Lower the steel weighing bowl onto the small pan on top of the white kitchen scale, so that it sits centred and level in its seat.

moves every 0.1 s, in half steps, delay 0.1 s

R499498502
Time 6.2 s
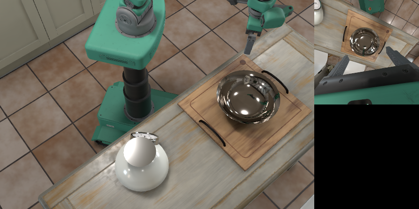C561 R575746449500600500527500596110e526671484

R497506505498498499500
R494520513496494499500
R489538522493488500500
R488554531487482498500
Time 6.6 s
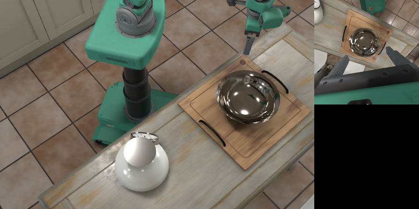C561 R574749451500600498525502597110e525671485

R485568536482478497500
R484576537481474496500
R484576533481470496500
R485576531478468497500
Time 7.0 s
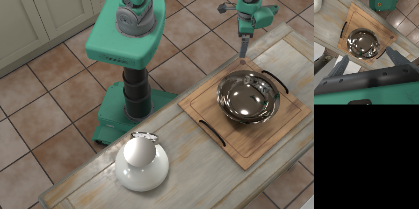C561 R571765458503599485507515599110e522672494

R489574529478468497500
R492570526479470495500
R493552517485476497500
R496522509e494510501
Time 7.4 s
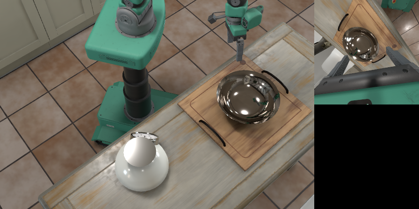C561 R569781464510595471486530594110e522677505

Re488502479
Re487500474
R500496500e487500474
Re487502474
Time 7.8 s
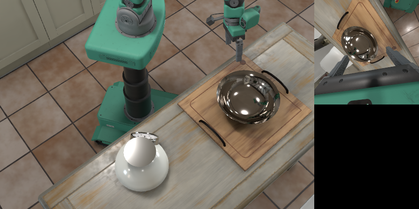C561 R569782465511595470483531593110e521679504

Re486504475
R500498500e486506475
Re487506474
Re487506474
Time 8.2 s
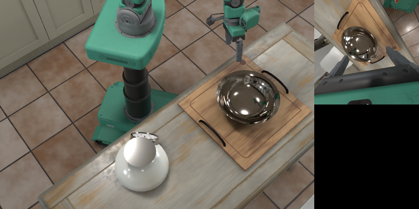C561 R569782464511595470483531593110e518679498

Re485508472
Re483512471
Re483514471
Re485516470
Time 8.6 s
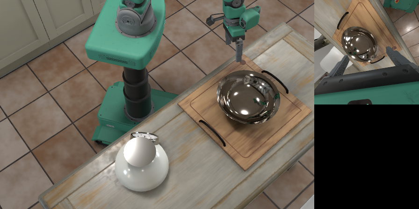C561 R569782464512595470483531593110e515681492

Re485518470
R499500502498500499460e485520472
R498524506491490499460e501516498
R496554512482478497460e525512537
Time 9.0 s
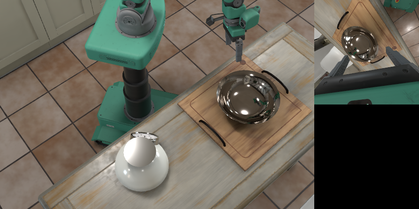C561 R569783465512594469483533593093e511685486

R497576515478470497482e543518554
R495584514478468497500e554530555
R499582512482472497500e562538551
R503576507487478498500e567544547
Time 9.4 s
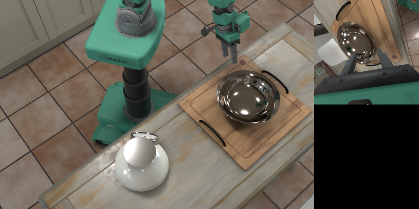C561 R569799467522588458465547581060e520689496

R502558501491484499500e550540526
R506536499494490498500e531530507
R507524493497494498500e540524533
R507522493498496499500e544520545
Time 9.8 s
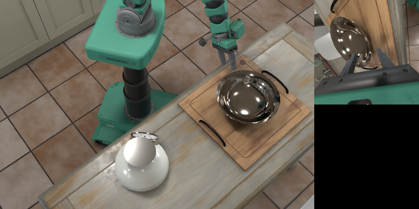C561 R570811468527585455457553573060e531697502

R501518496e528516520
R499508494e509510494
R501502498500500500500
hold
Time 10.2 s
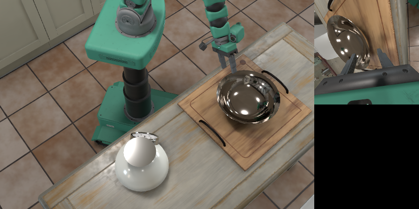C561 R570815467527585455456553573060e537701507

hold
R498496499
hold
hold
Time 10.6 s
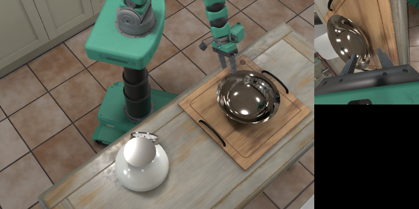C561 R570815466527585455456553572060e537701507

R498496499
R498494499
hold
hold
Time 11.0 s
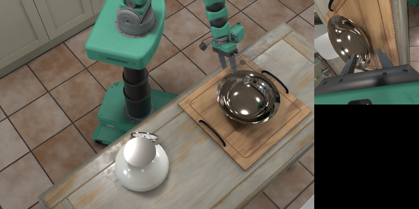C561 R570814466527585455456553572060e537700507

R499498502
R499500502
R501510496e508510489
R504522491e512520472
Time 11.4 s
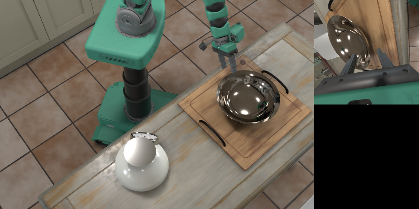C561 R570815466527585455456553572060e537700507

R508536486e514532452
R508542481e515540440
R512544479e516542438
R513540478e516542445
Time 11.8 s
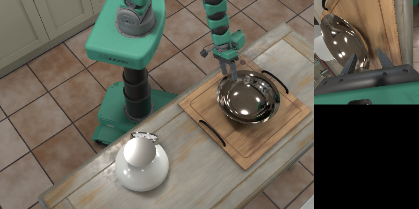C561 R572823463527585455456553573060e540706499

R511538481e515540454
R509530484e511532466
R506518487
R503510492
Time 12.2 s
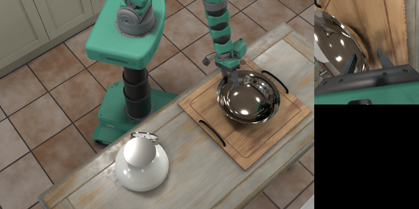C561 R574831459527585455456553573060e544714490

R502504497
hold
hold
hold
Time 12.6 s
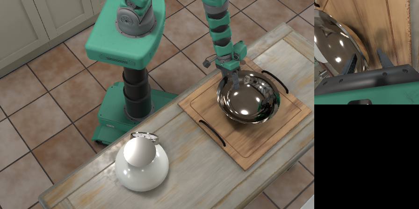C561 R575832458527585455456553572060e544716488

hold
hold
hold
R499498502
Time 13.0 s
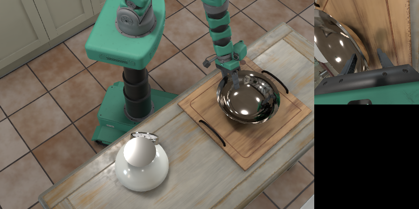C561 R575832458527585455456553572060e544716488

hold
hold
hold
R500498500500500500460
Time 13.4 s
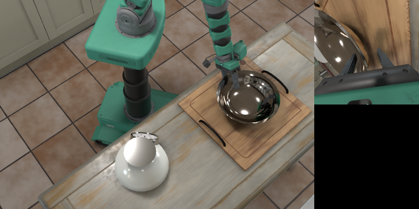C561 R575832458527585455456553572060e544716488

R500498500500500500460
R500496500500500500460
R499496502500500500466
hold
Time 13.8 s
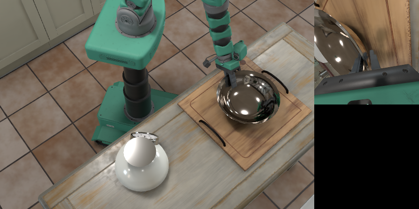C561 R575832458527585455456553573020e544716488

hold
hold
hold
R498492499
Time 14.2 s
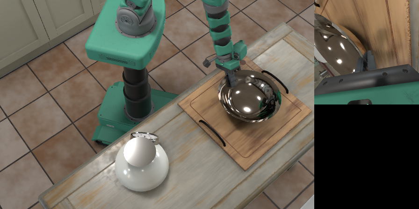C561 R575832458528585455456553572007e544716488

R498482499
R497462498
R493442495
R491436496
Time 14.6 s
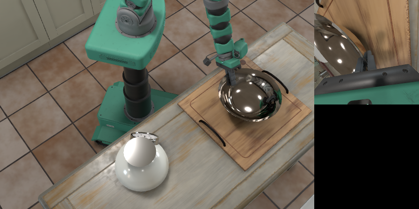C561 R575827458527585456456552573007e543713491

R489442492
R487458494
R490470493
R495482497
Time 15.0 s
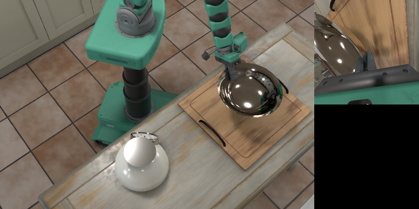C561 R572817457527585455456552573007e539703498

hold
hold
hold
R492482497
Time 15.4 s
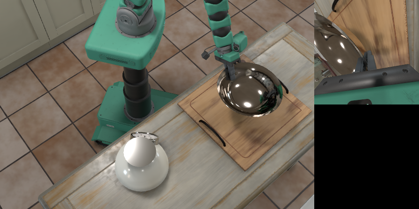C561 R572816456527585455456552573007e538702500

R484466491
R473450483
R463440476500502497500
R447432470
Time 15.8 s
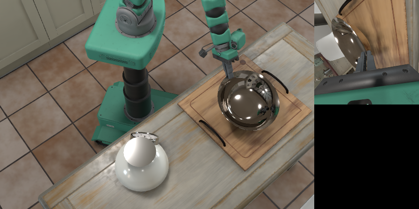C561 R568809454528585455456553573001e534698502

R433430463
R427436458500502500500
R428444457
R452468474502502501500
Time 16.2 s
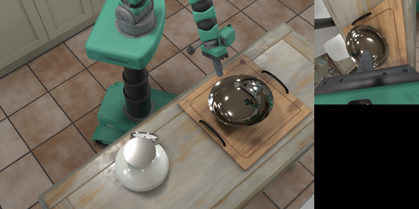C561 R554794446529584454458554573000e520688504

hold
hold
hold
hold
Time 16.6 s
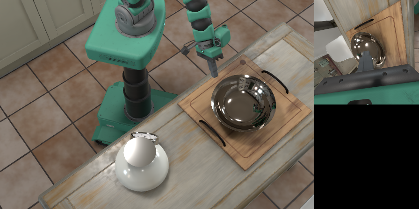C561 R551792444528585455458553573000e515686504

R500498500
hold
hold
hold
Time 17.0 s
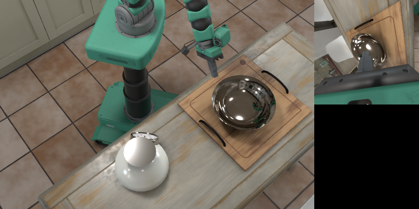C561 R551792444528585455458553574000e516686504

R506502509
R516506519500502500500
R527514531500506500500
R535522541500510500500
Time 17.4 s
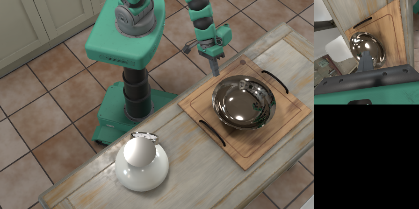C561 R553793446527585454459553574000e518687506

R542530551500512500500
R546534557500514500540
R544540555500514500540
R544544553499514502540e569570593
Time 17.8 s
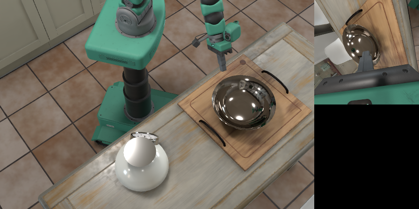C561 R562800457522585452466553578011e531694521

R539544542500512500533e558570577
R531542532500510500500e545560554
R522536513500506500500
R518528505501504498500
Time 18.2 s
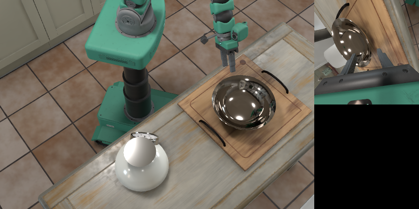C561 R569810465517584449472554580060e544709538

R508520499
R503510495
R501502498
R500498500
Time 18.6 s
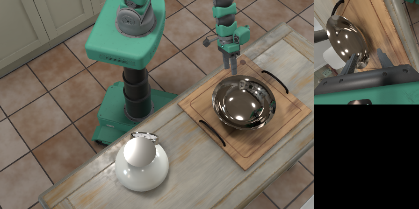C561 R571815464517585449474553580060e548712535

hold
hold
R500510493
R503524485
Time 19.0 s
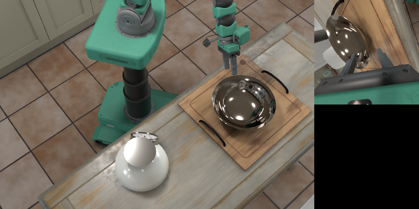C561 R571815464517584449474553580060e548712535

R507534476499500502500
R508540474e523510416
R506546470
R506546470
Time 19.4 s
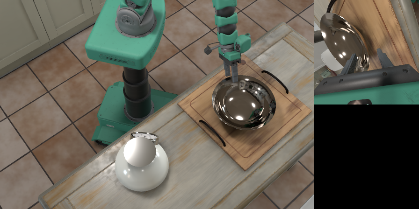C561 R573823459516585449473553580060e552712521

R507538476
R504532481
R503520485
R503510492
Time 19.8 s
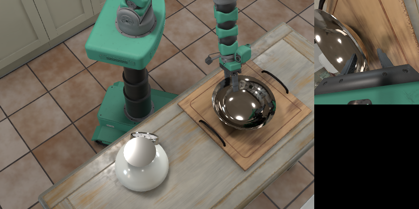C561 R574832454516585449473553580060e555717504

R502502497
hold
R500498500
hold
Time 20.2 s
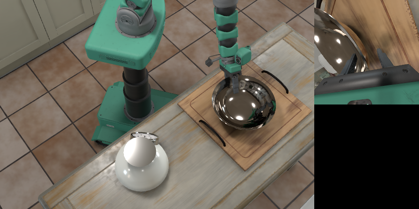C561 R575833454517585449473553580060e555718501

R500498500500500500460
R500498500500500500460
R498498499500500500460
R497496500500500500460
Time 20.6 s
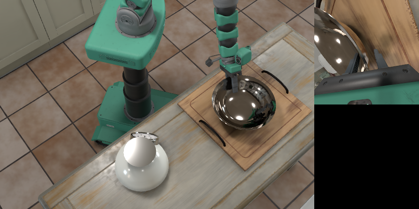C561 R575833454517585449473553580028e555718501

R499496502500500500481
hold
hold
hold
R498496499
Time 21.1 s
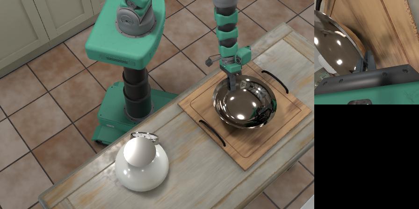C561 R575833454517585450473553580007e555718501

R498486499
R498472499
R496450499
R491434496
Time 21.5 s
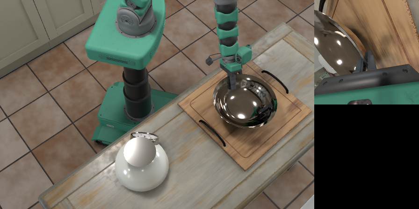C561 R575829454516585450473552581007e555716503

R487438494
R489452492
R490464493
R491476496
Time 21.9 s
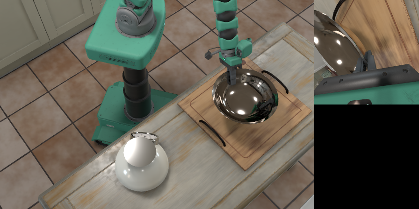C561 R572818452517585450473552581007e551711516

R495488497
hold
hold
hold
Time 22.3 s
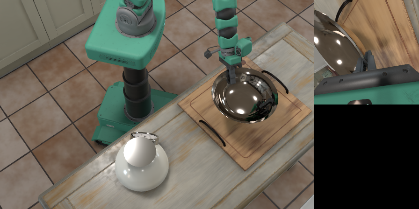C561 R572817452516585450473553581007e550711519

R492482497
R486466492e480480503
R472446485e469470505
R462434478e460464508
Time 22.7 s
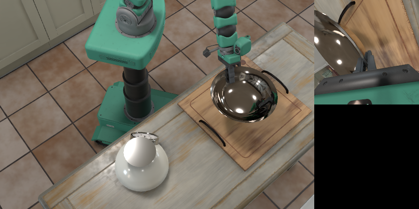C561 R569812451516585450473552581007e548709520

R445428471e450456499
R432426462e442452489
R421428456e436450477
R417438454498502499500e434454468
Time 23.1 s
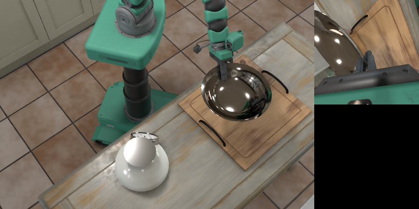C561 R558797444517585450473552581007e537699519

R412446451
R409452448
R408458450
R407464447
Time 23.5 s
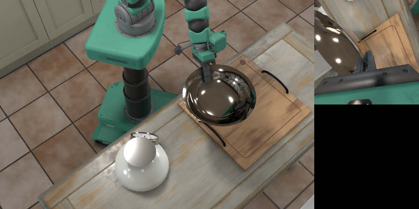C561 R539787434518585451474552581007e522689511

R406470446
R403474447e419472441
R405482448e417478441
R403486447e417484441
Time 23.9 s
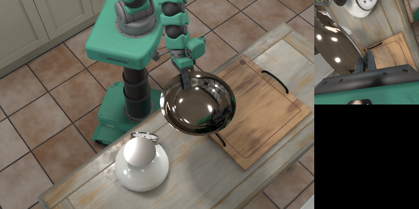C561 R520781423518585451474552581007e506682499

R403492447e418492443
R403496447e417498441
R406504446e418504443
R406508446e418510443
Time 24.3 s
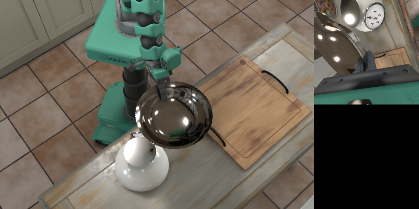C561 R499781411518585451474552581007e489680487

R407518447498500499500e413516439
R410528451e413524439
R424534459e420528446
R440538467e432532455
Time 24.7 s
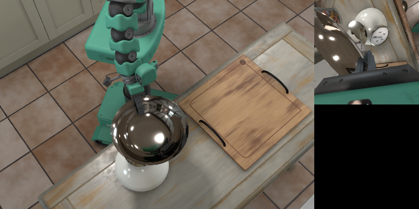C561 R480786400519585451474552581007e471683474

R458536476e446530465
R474532484e457528475
R489524492e471522482
R495516497e481516489
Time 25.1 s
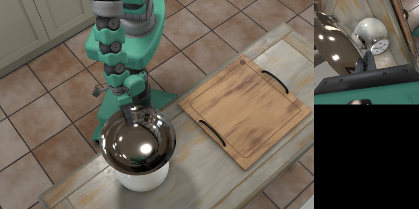C561 R471794395519585451474552581007e460689465

Re490506498
R500498500e493502500
Re494502501
Re494502501
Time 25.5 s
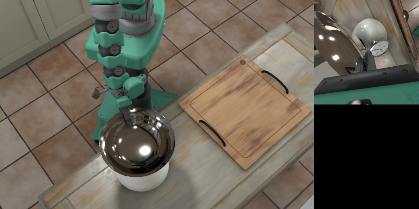C561 R471796395519585451474552581007e458691464

Re494502501
Re494502501
hold
R500500503
R502502504
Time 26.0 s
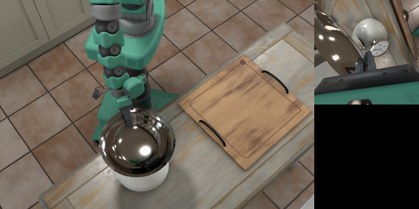C561 R471796395519585451474552581007e458691464

R502504504
R503504502
R503504502
R503504502
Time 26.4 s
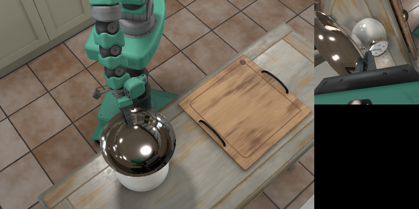C561 R472798396519585451474553581007e457692464

R502504504
R500506503
R500506500
R500508500
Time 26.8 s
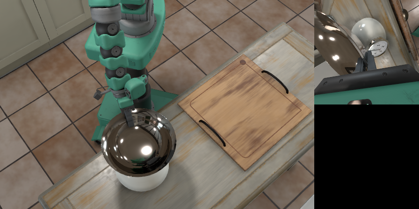C561 R472799396518585451474553581007e456693463

R502506501
R499496502
hold
hold
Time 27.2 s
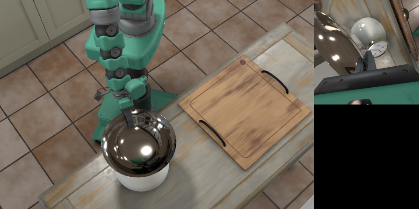C561 R472800396519585450474553581007e454694463

hold
hold
hold
hold
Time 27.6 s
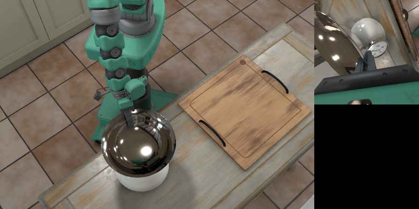C561 R472800396519585451474553581007e455694463

R500498500500500500538
hold
hold
hold
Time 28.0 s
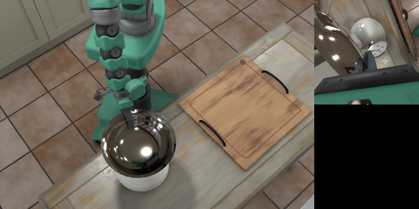C561 R472800396518585451474552581023e456694462

R502498501
hold
R499494502
R496482509
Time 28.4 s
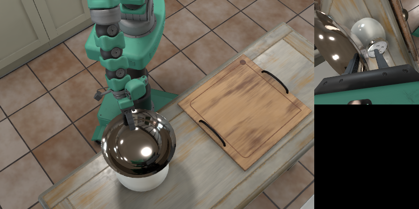C561 R472800396519585451474553581045e455694463

R493466520500502500540
R490444532500500500540
R484430540502500501540
R481422545502500501540
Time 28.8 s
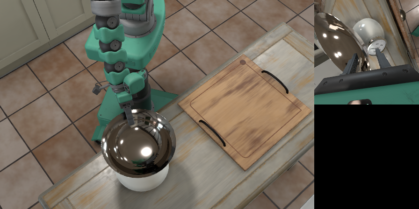C561 R471794400518585450474553581068e458688469

R485424543500500500525
R486436537e520464558
R487448530e517472546
R491464520e514482529
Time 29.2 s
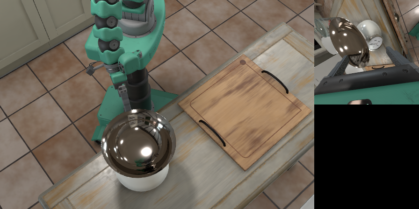C561 R467778409518585450474553581110e465679484

R494476513e510490517
R498488506e504496508
hold
hold
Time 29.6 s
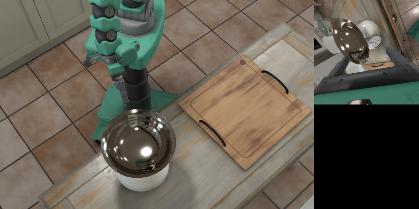C561 R466773412518585450474553581110e467676489

hold
hold
R499498502
hold
hold
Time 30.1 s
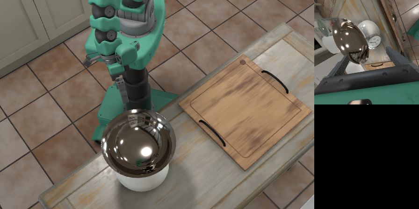C561 R466773412518585451474553581110e467676489

hold
hold
hold
hold
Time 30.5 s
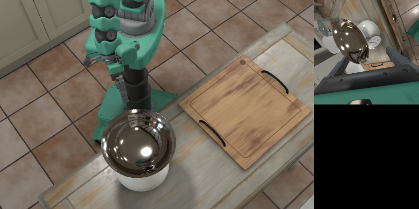C561 R466773412518585451474553581110e467676489

hold
hold
hold
hold
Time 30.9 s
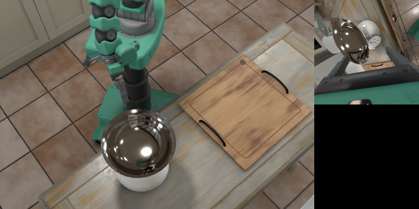C561 R466773412518585451474553581110e467676489

done
